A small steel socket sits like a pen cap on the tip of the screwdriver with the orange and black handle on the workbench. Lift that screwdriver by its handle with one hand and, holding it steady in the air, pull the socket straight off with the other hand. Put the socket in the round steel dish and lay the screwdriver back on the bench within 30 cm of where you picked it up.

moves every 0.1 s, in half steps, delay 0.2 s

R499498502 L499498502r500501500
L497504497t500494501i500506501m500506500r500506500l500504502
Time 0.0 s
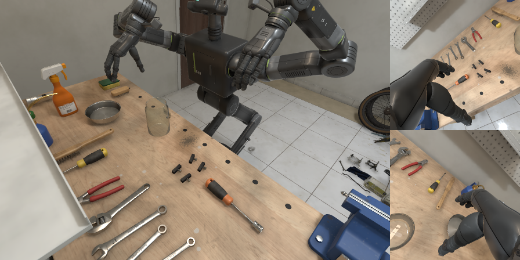C540 R443587430500600500426500433096t515488623i521606624m504606625r487607622l472604602e424568510 L542570392500600500574500567096t515512623i521394624m504394625r487393622l472396602e623566422

L496514488t500489501i500511501m500512500r500512500l500509504
L489534471502502501500t500488501i500512501m500512500r500512500
L483556450503504503500t500487500i500512500m500512500r500512500
L478576434503506503500t500498500i500501500m500501500r500506500l501505503
L474586424503506503500t500490500i500505500m500503500r500506500l501507503
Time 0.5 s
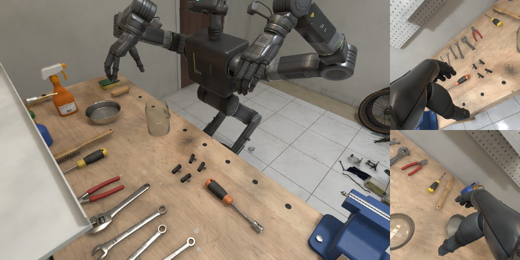C540 R443587430500600500426500433096t515488623i521606624m504606625r487607622l472604602e424568510 L541574388500600501575500567079t515500624i521407626m504406625r488406622l472404606e623568420

L473588422503506503500t500497500i500502500m500503500r500502500l501507503
L473588422503504503500t500496500i500504500m500505500r500503500l500504501
L473588424503504503500i500499500m500501500
L473590422503506503500t500488500i500505500m500502500
L474590420503506505500t500499500i500502500m500503500
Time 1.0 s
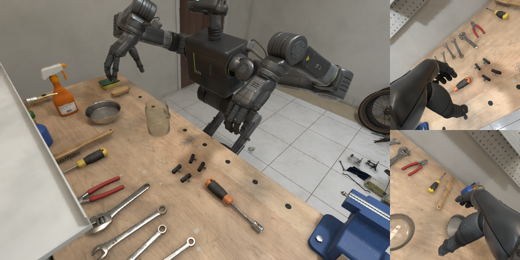C540 R443587429500600500426500433096t515488623i521606624m504606625r487607622l472604602e424568510 L535596369497600505578499563065t515492624i521413626m504412625r488413622l473413610e619583410

L474588420503504505500t500494500i500503500
R501498504 L473582424501504504500t500506500i500499500l500501500
L474578426501504504500t500504500
L480562441501504504500l499496499
L486542460
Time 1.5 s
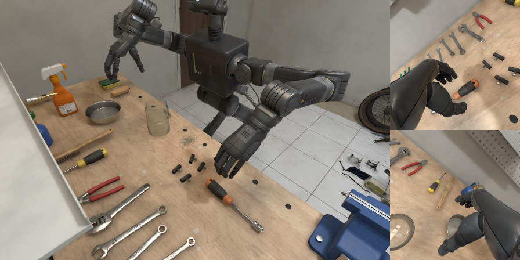C540 R443587429500600500426500433096t515488623i521606624m504606625r487607622l472604602e424568510 L528618349495599509581499559059t515489625i521415626m504415625r488414622l474418611e614581405

L490520478499502502500
Ll500500499
Ll500500499
Ll500500499
Ll499494498
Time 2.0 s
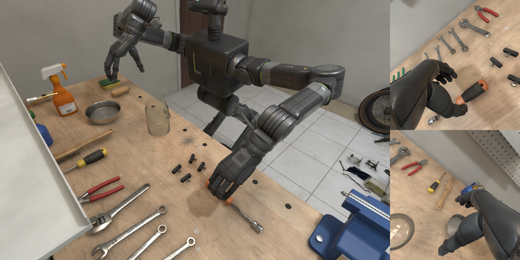C540 R443587429500600500426500433096t515488623i521606624m504606625r487607622l472604602e424568510 L525627342494599510582499558061t515491625i521414626m504415625r488414622l474417611e607577401

hold
hold
L501496504
L500494506l500501500
Ll499497499
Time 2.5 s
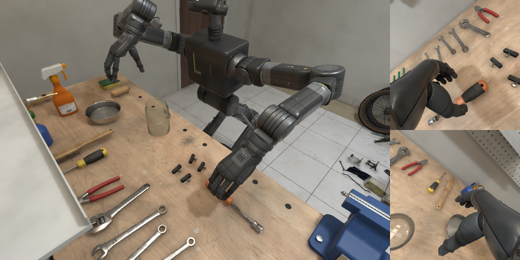C540 R443587429500600500426500433096t515488623i521606624m504606625r487607622l472604602e424568510 L525627342493599510582500558062t515491625i521414626m504415625r488414622l474416610e607577402

hold
hold
L501504504t500498500i500502500m500503500r500503500l499495498
L500514506t500496500i500504500m500505500r500505500l499501498
L499534508m500505500r500505500l499504499
L497550508t500496500i500504500m500505500r500505500
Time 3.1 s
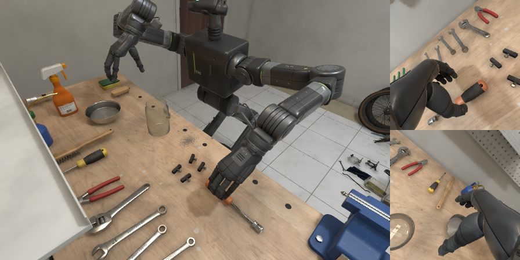C540 R443587429500600500426500433096t515488623i521606624m504606625r487607622l472604602e424568510 L525627342493599510582500558061t515491625i521415626m504416625r488415622l474416611e607577402

L498558506t500496500i500504500r500504500
L501558504t500501500i500501500m500501500
L501544503t500494499i500503499m500502499
L501526503t500498500i500502500m500501500
L499510504499500502500t500495500i500503500m500502500
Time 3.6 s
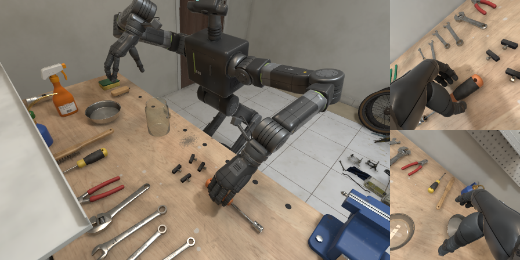C540 R443587429500600500426500433096t515488623i521606624m504606625r487607622l472604602e424568510 L525639343493599510582500558049t515486625i521421626m504422625r488422622l472420610e607581401

Lt500501500i500501500m500499500
Lm500499500
Lt500498500i500503500m500503500r500503500
Lt500495500i500505500m500505500r500505500l500503499
Lr500505500
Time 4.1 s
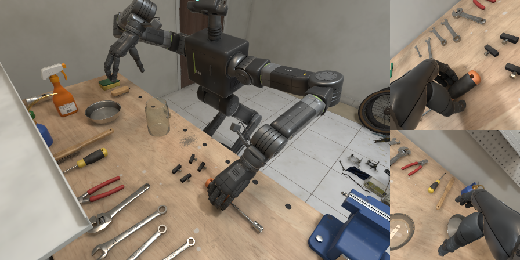C540 R443587430500600500426500433096t515488623i521606624m504606625r487607622l472604602e424568510 L525643343493599510582500558045t515483624i521423625m504423625r488422622l472420610e608582400

L501496503t500496500i500505500m500505500r500505500l500504500
Lt500496500i500505500m500505500r500505500l500506500
Lt500496500i500505500m500505500r500505500
Lt500496500i500505500m500505500r500505500l500505500
Lt500501500i501500500m500505500r500505500l500505500
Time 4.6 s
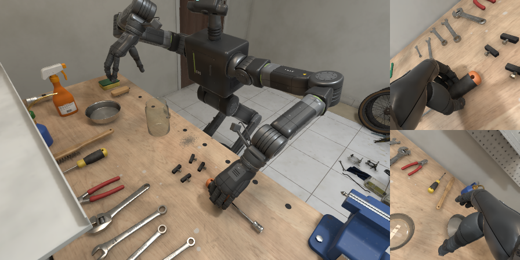C540 R443587429500600500426500433096t515488623i521606624m504606625r487607622l472604602e424568510 L525643343493599510582500558032t515477624i521430625m504430625r488429622l472426609e608582401

Lm500505500r500505500l500505500
Lt500497499i500503499m499500500r500505500l500506500
Lt501486497i499508498m500501499
Lt501477494i499512497m500503498
Lt502473492i499515496m501506497
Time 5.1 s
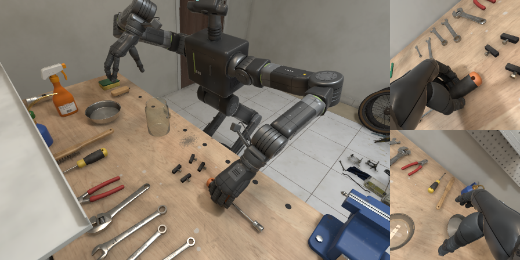C540 R443587429500600500426500433096t515488623i521606624m504606625r487607622l472604602e424568510 L525643343493599510582500558029t515478625i522432625m504435626r488437622l472434609e608582401

Lt502475492m500507497r500504498
Lr500505498
Li500516495
Lr500503499
hold
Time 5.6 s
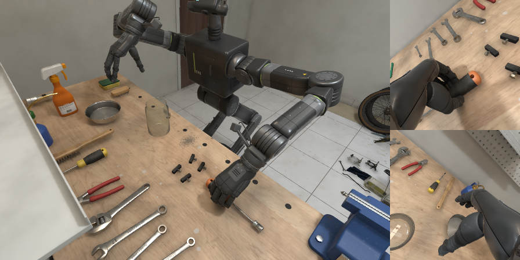C540 R443587429500600500426500433096t515488623i521606624m504606625r487607622l472604602e424568510 L525643343493599510582500558025t516473624i521432625m504435625r487439621l472437609e608582401

R502498501498498499500t500505501i500495501m500494500r500495500l500496502 L502496501
R508498496497494501500t500511501i500489501m500489500r500489500l500492504e502496501 L504496499
R515498488493488502500t500511501i500488501m500488500r500488500e505484504 L506496496
R525496481490480505500t500513500i500488500m500488500r500488500l500495502e504484506 L508496494
R532498473488474504500t500512500i500489500m500488500r500488500l501494503e503498497 L508490494495500496500
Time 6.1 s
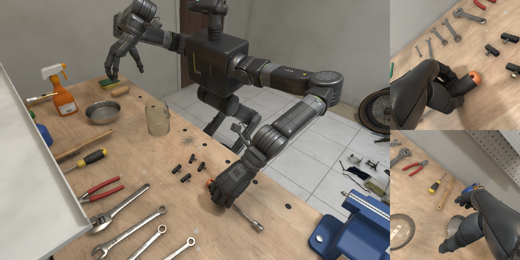C540 R443587429500600500427500431092t515493624i521599626m504600625r488601622l472600604e424568510 L525643342493599510582500558025t516473624i521432625m504435625r487439621l472437609e608583400

R536498468485472506500t500512500i500489500m500488500r500488500l501490503e504508487 L504482499490500492500
R540498463484470505500t500513500i500489500m500488500r500488500l500486502e502514486 L501464504485500489500
R542498463484470505500t500511500i500489500m500489500r500489500l500485501e504518482 L497442508483502488500
R542498463484470503500t500503500i500498500m500499500r500495500l500492500 L498420512484508491500
R539500464484470505500t501512498i500493499m500497499r500496500l500495500 L498408518492516493500t501476493r501504499
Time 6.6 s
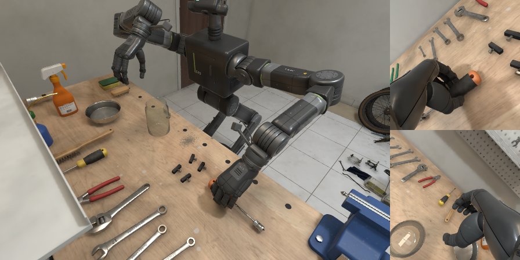C540 R451587421497599489443489418054t515513624i521581626m504581625r488581622l473586609e424568509 L527640341497600505582500558025t516473624i521432625m504435625r487439622l472437609e608581401

R539498464484470505500t500501500i500498500m500497500l500498500 L499408527495526496500
R540498463485470506500t500505499i500495499m500497499 L498414537496536499500
R540498463485470506500t501514497i500491498m500494499 L499434542498542499500
R540498463484470505500t500498500i500501500m500499500 L498454544498544499500
R539500464484470505500 L498474544499544497500
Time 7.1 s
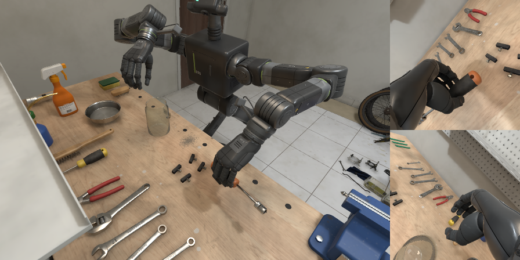C540 R461587410497597476466476409037t515522624i521573625m504574625r488574622l472576609e425572505 L526620345501600496590501544025t516474624i521432625m504435625r488439622l472437609e609577403

R539500464484470505500m500502501 L498488546499542497500
R537506464484470505500 L498496544498542499500
R540516463484468503500 L498498546498542499500
R538532462486470504500 L498498544498542499500
R537546464485470506500 L498496544498542499500
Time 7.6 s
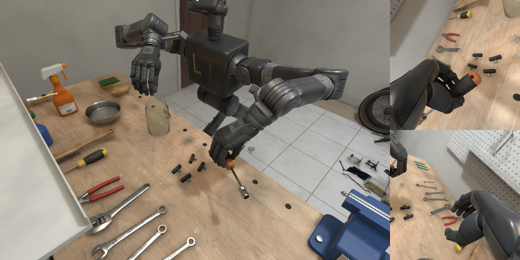C540 R470587400500593463492463407038t515520624i521573625m504573625r488574622l472576609e427577500 L526614355500600495600500508025t516474624i522432625m504435625r488439622l472437609e610579403

R537558464484470505500 L498496544498542499500
R537562466484472505500 L498496544498542499500
R528562471486476504500 L498498546499542497500
R521554482491482503500 L498496546498542499500
R511542491494488500500 L498496546498542499500
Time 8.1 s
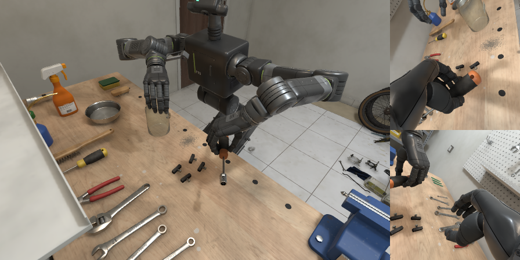C540 R480599389506588453517453414038t515520624i521573625m504573625r488574622l472576609e428589495 L526614365499600493596499473025t516474624i522432625m504435625r488439622l472437609e610580403

R507526498 L500496544498542499500
R501512503 L498496544498542499500
L498496544498542499500t500476492m501506498
L498498544498542499500
L498498544498542499500
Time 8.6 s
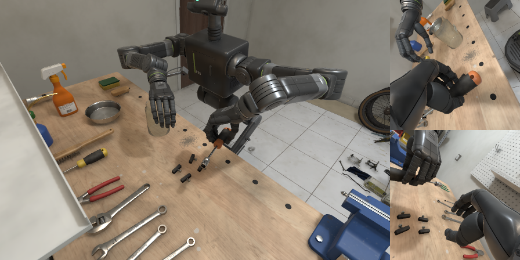C540 R483608386510586450525449418038t515520624i521573625m504573625r488574622l472576609e428596494 L525614375497600492580498441025t516474624i522432625m504435625r488439622l472437609e608578402

L498498544498542499500
L500496544499542497500
L498496544498542499500
L498496544498542499500
L498498544498542499500
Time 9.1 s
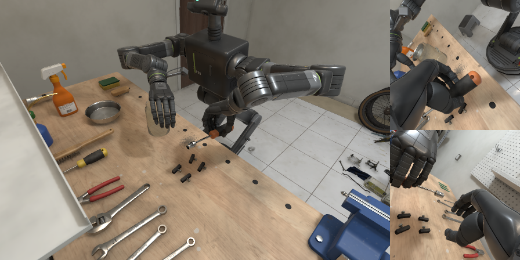C540 R483609386510586450525449418038t515520624i521573625m504573625r488574622l472576609e428596494 L525615386495600492554496416025t515474624i522432625m504435625r488439622l472437609e605574401

L499496540498540499500
L499498534500534500500
L499496523500524500500
L499496515500514500500
hold
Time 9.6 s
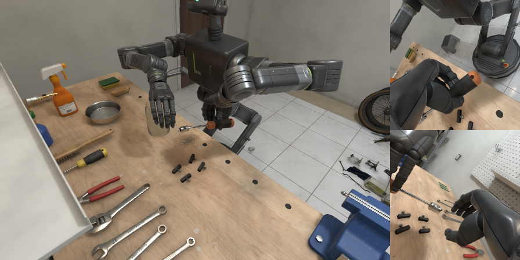C540 R483609386510586450525449418038t515520624i521573625m504573625r488574622l472576609e428596494 L524614395492599493523495403025t515474624i522432625m504435625r488439622l472437609e601570400

L501496504500502500500
hold
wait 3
R500496506
R500494506
hold
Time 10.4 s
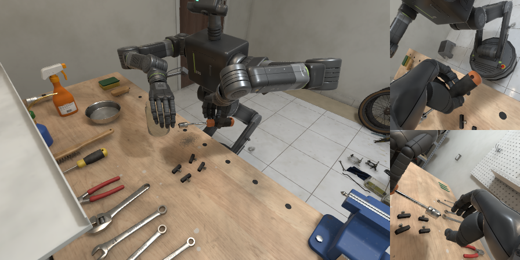C540 R483609386510586450525449418038t515520624i521573625m504573625r488574622l472576609e428596494 L524614396492600494516495401025t515474624i522432625m504435625r488439622l472437609e599569400

hold
Lt502476492i499515496r500505498
hold
R501500503r500498500l500497500
R503502503500496500500t500505500i500498500m500499500
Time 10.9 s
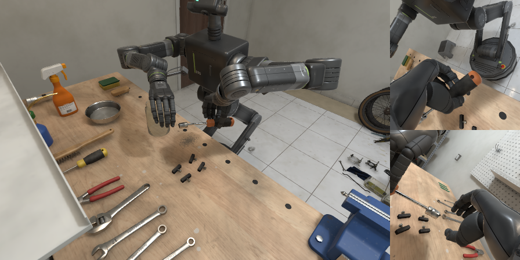C540 R483608386510586450525449418038t515520624i521573625m504573625r488574622l472576609e428596495 L524614396492600494516495401025t515474624i522432625m504435625r488439622l472437609e599569400

R508504503500494500500t500501500i500499500m500498500l500499500
R515508505500494500500t500501500m500499500r500499500l500499500
R525510506500496500500t500505500i500497500m500498500
R534510511t500500501i500500501m500499500
R538506513t500504500i500498500m500498500
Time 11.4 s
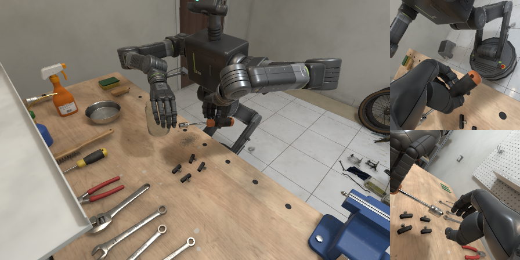C540 R484609386511586450528449418035t515522624i521572625m504572625r488572622l472574609e428597494 L524614396492600494516495401025t516473624i521432626m504435625r487439622l472437609e599569400

R535502514t500498500i500499500m500499500
R530500512i500499500m500501500
R520498511m500501500
R510498508
R504498506
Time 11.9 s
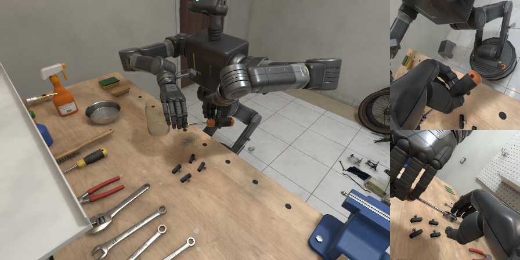C540 R492611388512586450528449419032t515524624i521570626m504570625r488571622l472573609e430598492 L525614396492600494516495401025t516473624i521432626m504435625r487439622l472437609e600569400

R501498503
hold
Rt500505500i500494500m500495500r500495500l500495500
hold
Ri500493499m500495500r500495500l500495500
Rt500504500i500493499m500495500r500495500l500495500
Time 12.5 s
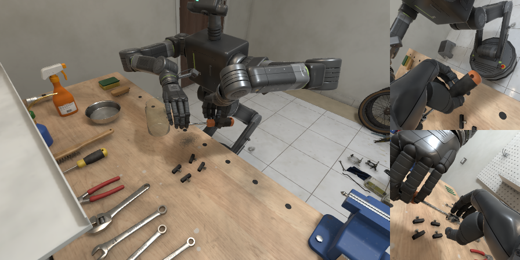C540 R494611389512586450528449419031t515524624i521569626m504570625r488570622l472572609e431598492 L524614396492600494516495401025t516473624i521432626m504435625r487439622l472437609e599569400

Ri500494500m500495500r500495500l500495500
Rt500504500m500495500r500495500l500495500
Rt500504500i500501500m500495500r500495500l501494500
Rt500504500m500495500r500495500l501494500
Rt500502499i500496499m500499499r500494500l500495500
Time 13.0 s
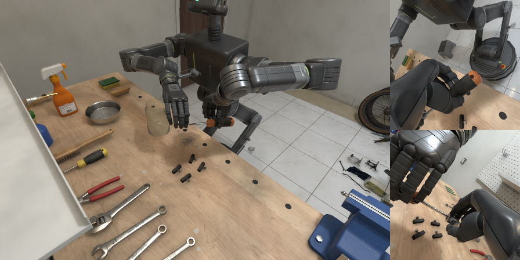C540 R494611389512586450528449419016t515530624i521560626m504562625r488562622l472563609e431598492 L524614396492600494516495401025t515473624i521432626m504435625r487439622l472437609e599569400

Rt500506498i500493499m500499499l500497500
Rt500510497i500492498m500498498 Lt500477492i499516495
Rt500511497m500497498
Rt501511497i499493498m500496498r500498500l500499500
hold
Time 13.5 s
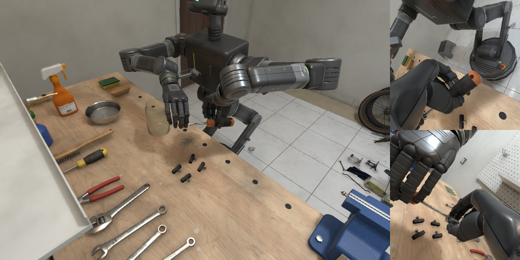C540 R494611389512586450528449419013t515532624i521559626m504560625r488555622l472556609e431598492 L524614396492600494516495401025t515473624i521432625m504435625r487439622l472437609e599569400

hold
R497498503
R491496501
R484496499
R476494496
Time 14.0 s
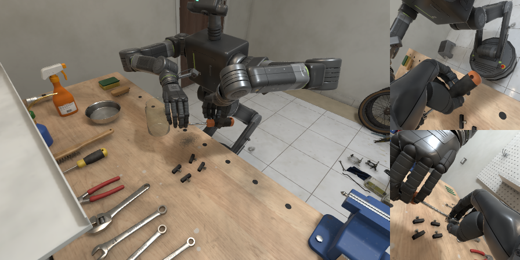C540 R494611389512586450528449419012t515532624i521558626m504560625r488553622l472555609e431598492 L524614396492600494516495401025t515474624i521433625m504435625r487439622l472437609e599569400

R470494494
R466494493
R466494495
R470494496
R478494497
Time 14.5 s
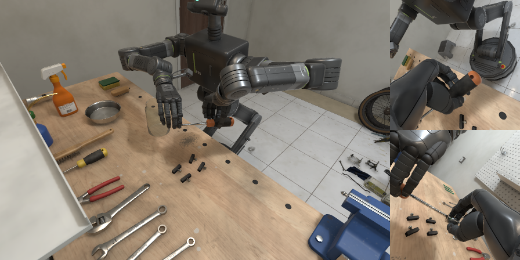C540 R488611387512586450528449419012t515532624i521558626m504560625r488553622l472555609e429597493 L524614396492600494516495401025t515474624i521433625m504435625r487439622l472437609e599569400

R487496500
R496496501
hold
Lt502476493m500506498r501505498
hold
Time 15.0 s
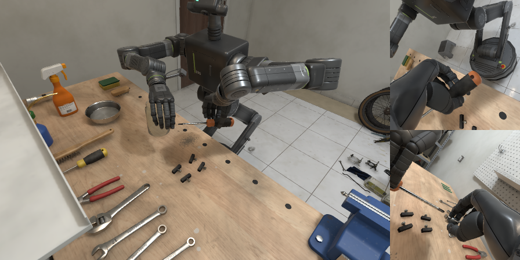C540 R483610386512586450528449419012t515532624i521558626m504560625r488553622l472555609e428597495 L524614396492600494516495401025t515474624i521433625m504435625r487439622l472437609e600569400

hold
R501490504
R499484504
R498470506503504499500 L499498502
R493458508506508500500 L500498500500496500500
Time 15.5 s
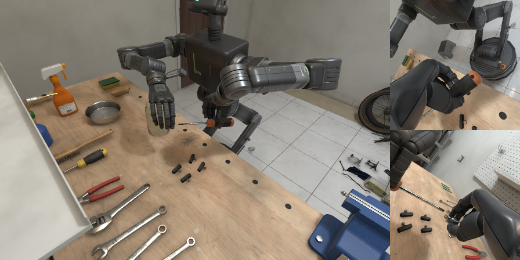C540 R483610386512586450528449419012t515532624i521558626m504560625r488553622l472555609e428597495 L524614396492600494516495401025t515474624i521433625m504435625r488439621l472437609e600569400

R479448518511512499500 L501498492500486500500
R461444529513516498500t502511497m500497500 L501496484502478501500
R441450546515520499500e479466531 L501496473504468501500
R426460558515520499500 L499496466504462499500
R416474563515520499500 L500498462504458499500
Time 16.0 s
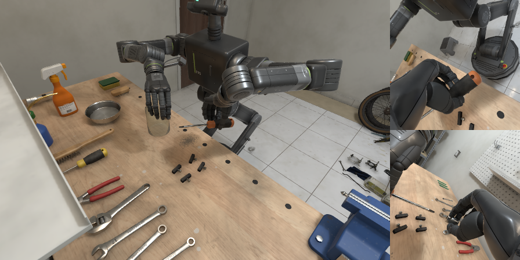C540 R479601389509589455521454414012t515532624i521558626m504560625r488553622l472555609e427589496 L525615394493600494524496403025t515474624i521433625m504435625r488439621l472437609e600570400

R414486562515520499500 L501498460504458499500
R416492563515520499500 L501496460504458499500
R416496563515520499500 L501496460504458499500
R415496565516520497500 L502496461504458499500
R414496564515520499500 L502496463504458499500
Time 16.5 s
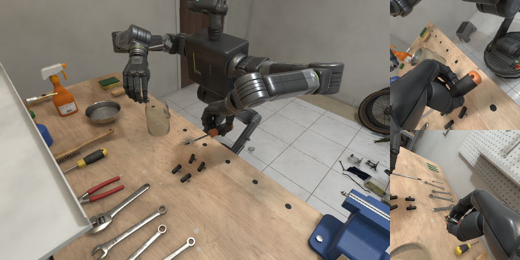C540 R459595403503594465505465406012t515532624i521558626m504560626r488553622l472555609e419584509 L524614385495600496555500417025t515474624i521433625m504435625r488440621l472437609e603573401

R414496562515520499500 L501496460504458499500
R416498563515520499500 L501496460504458499500
R414504562516520497500 L501496460504458499500
R414512564517520499500 L501496460503458499500
R414528562517520499500 L500496462503458499500
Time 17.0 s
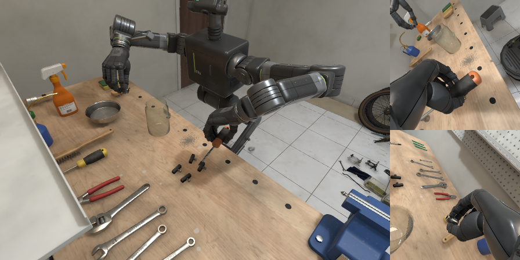C540 R439595419501597477488477403012t515532624i521558626m504560626r488553622l472555609e413582523 L525614374497600500581502441025t515474624i521433625m504435625r488440621l472437609e606575401

R414542562515520499500 L501496460504458501500
R414554562515520499500 L502498461504458501500
R419560562515520499500 L502498461504458499500
R432564553515518499500 L500496462504458499500
R444564543513518498500 L501496460504458499500
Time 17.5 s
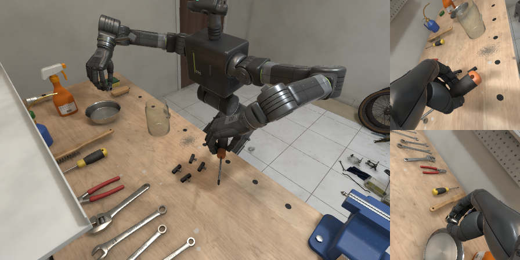C540 R417603435500600490471490405012t515532624i521558626m504560626r488553622l472555609e409585536 L525614364497600503596504474025t516474624i521433625m504435625r488440621l472437609e607576402

R467564525511514499500 L501498460504458499500
R483562513506510500500 L502502461504458499500
R496558505504504499500 L502512461504458499500
R499548504 L502522461503458499500
R501530503t500510497i500492497m501497498 L500538462503458499500
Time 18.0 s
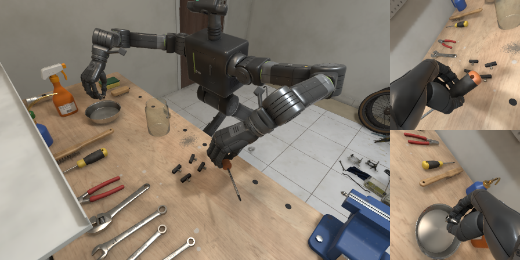C540 R406620444500600500459500409012t515532624i521558626m504560626r488553622l472555609e407591542 L525615354496600507599503510025t516474624i521433625m504435625r488440621l472437609e607575402

R501516503 L501546465504458499500
L501550473504460499500e496492501
L502544482504462499500t500476493
L501532492502470501500
L501518498500480500500
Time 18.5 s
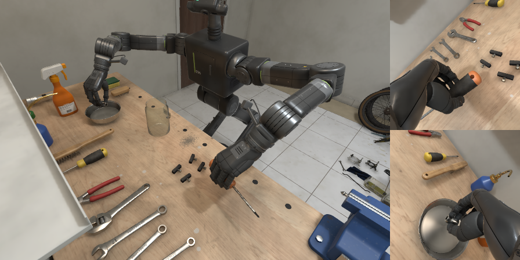C540 R406627444501600501459501409012t515532624i521557625m504560625r488553622l472555609e407594543 L525625344494599509590501544025t515474624i521433625m504435625r488440621l472437609e606575402

L499508502
Rt502511497i499494498m500497499
hold
L501496503
hold
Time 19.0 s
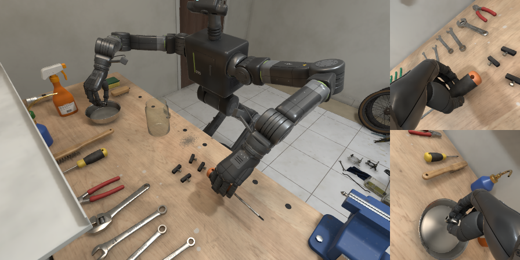C540 R406627444500600501459501409012t515532624i521557625m504560625r488553622l472555609e407594543 L525630343493599510582501557025t515474625i521433625m504435625r488440621l472437609e606573402

hold
R499504502
R499514502
R499528502
R499538502
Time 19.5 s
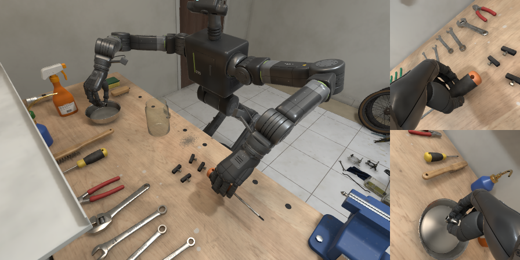C540 R406628444500600501459501409012t515532624i521558625m504560625r488553622l472555609e407594543 L525630343493599509582501557025t515474625i521433625m504435625r488440621l472437609e606574402

R499544504 L499496502500498500500
R499546504
R499534502
R501522503t502508498i500495498m500498499
R501508503t501503500i500498500m500499500
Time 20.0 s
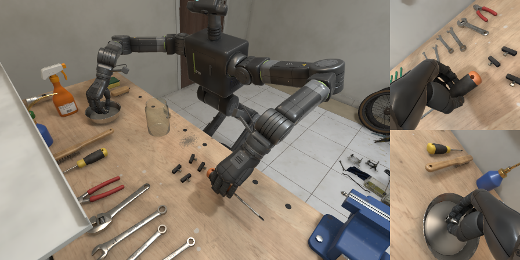C540 R405638444501600501459501409012t515532624i521558625m504560625r488553622l472555609e407599544 L524630343493599510582500558025t515474625i521433625m504435625r488440621l472437609e606573402

Rt500499500i500501500m500501500r500501500l500501500
Ri500501500m500502500r500502500l500502500 L501496504
Rt500498500i500502500m500502500r500503500l500503500
Rt500498500i500502500m500503500r500503500l500503500
Rt500495500i500507500m500505500r500507500l500507500
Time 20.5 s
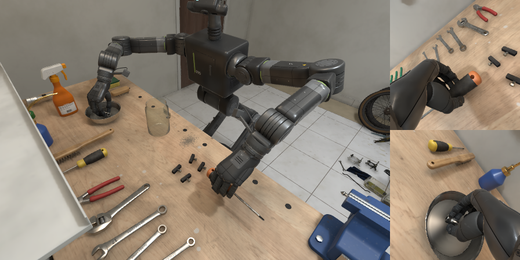C540 R405640443500600501459501409015t515530624i521560626m504561625r488554622l472557609e407600544 L525630343493599510582500558025t515474625i521433625m504435625r488440621l472437609e606573402

Rt500495500i500509500m500507500r500514500l499512500
Rr500512500l500511500
Rr500508500l500508500
Rl501503500 Lt500476492i500515496r500503499
hold
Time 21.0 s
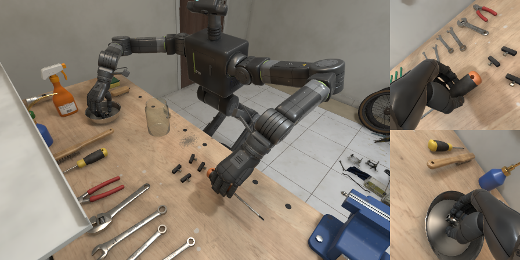C540 R405640443501600501459501409029t515525624i521569626m504569625r488568622l472570609e407600544 L525630343493599510582500558025t515474625i521433625m504435625r488440621l472437609e606573403

hold
hold
R501490503 L501500503
R501476503e501484498 L501506503
R499454502e501474498 L501516503
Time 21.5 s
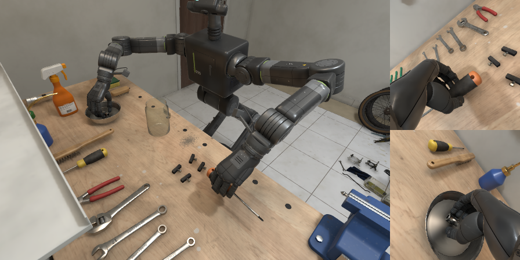C540 R405640443501600501459501409030t515524624i521569626m504569625r488570622l473572609e407600544 L525630343493599510582500558025t515474624i522433626m504435625r487439622l472437609e606573403

R499436502 L501524503
R501420503 L501534504
R499412502 L501536504
R499414504 L501534504
R501426504 L499528502
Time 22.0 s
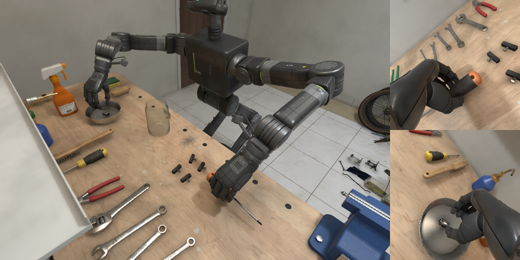C540 R406627443500600501459501409030t515524624i521569626m504569625r488570622l473572609e407594543 L525636343493599510582500558025t515474624i522433626m504435625r487439622l472437609e606575402

R501444504 L499520502
R499464502 L499512502t501482495i500511497m500505498
R499484502 L501504503t500494498i500504499m500502499r500501500
Lt500501500i500499500m500499500r500499500l500499500
Lt500501500i500498500m500498500r500498500l500498500
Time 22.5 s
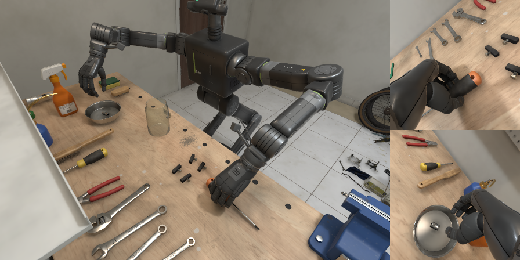C540 R405613443500600501459501409030t515524624i521569626m504569625r488570622l473572609e408587541 L525643343493599510582500558025t515474624i522432626m504435625r487439622l472437609e606577401

L501498504t500501500i500498500m500498500r500498500l500497500
Lt500501500i500498500m500497500r500497500l500497500
Lt500505500i500495500m500494500r500493500l500493500
R499498504 Lt500509500i499490500m500489500r500490500l500487500
Lt500510500i499491500m500489500r500486500l501488500
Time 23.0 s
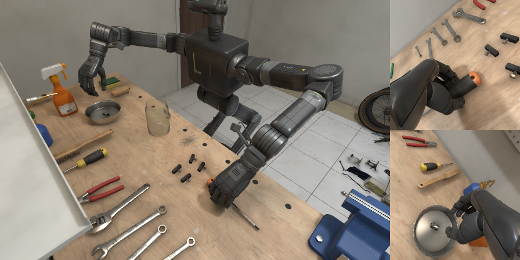C540 R406613443500600501459501409030t515524624i521569626m504569625r488570622l473572609e408587541 L525643343493599509582500558031t515477624i522429626m504432625r487435622l472433609e606578401

Lt500506500r500489500l501491500
Ll500495500
hold
hold
Ll500499500
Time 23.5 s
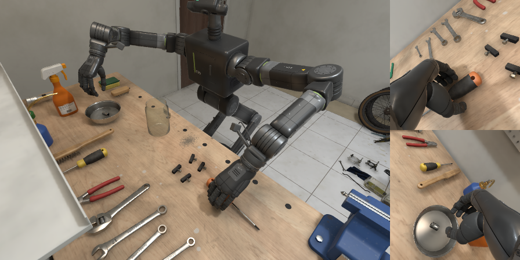C540 R405613443501600501459501409030t515524624i521569626m504569625r488570622l473572609e408587541 L525643343493599510582500558052t515487625i521420626m504420625r487420622l472418609e606578401

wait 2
L499486502
L499474502
L499450502
L501430504
L501412504
L501406504
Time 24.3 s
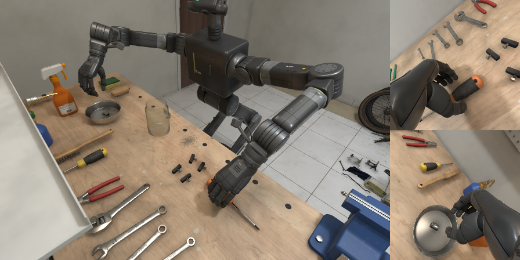C540 R405613443501600501459501409030t515524624i521569626m504569625r488570622l473572609e408587541 L525637343493599509582501558052t515487625i521420626m504420625r487420622l472417609e606577401

L499408502e489460509
L499416502
L499438504
L501460504
L501480503
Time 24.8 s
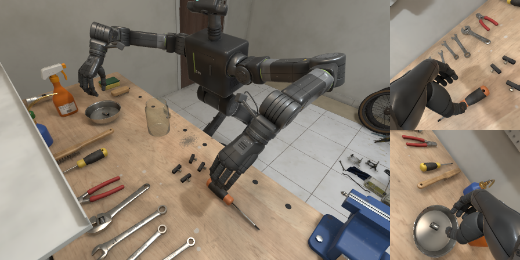C540 R405613444501600501459501409030t515524624i521569626m504569625r488570622l473572609e408587541 L525616343493599509582501558052t515487625i521420626m504420625r487420622l472417609e606569404

hold
hold
hold
hold
hold
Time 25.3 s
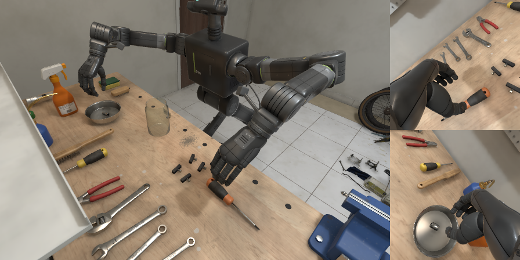C540 R405613443500600501459501409030t515524624i521569626m504569625r488570622l473572609e408587541 L525613343493599510582500558052t515487625i521420626m504420625r487420622l472417609e605567405

hold
hold
hold
hold
hold
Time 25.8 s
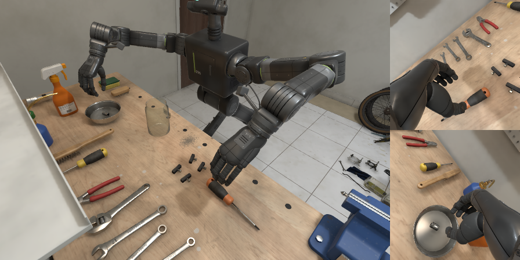C540 R405613443500600501459501409030t515524624i521569626m504569625r488570622l473572609e408587541 L525613343493599509582500558052t515487625i521420626m504420625r487420622l472417609e605567404

done
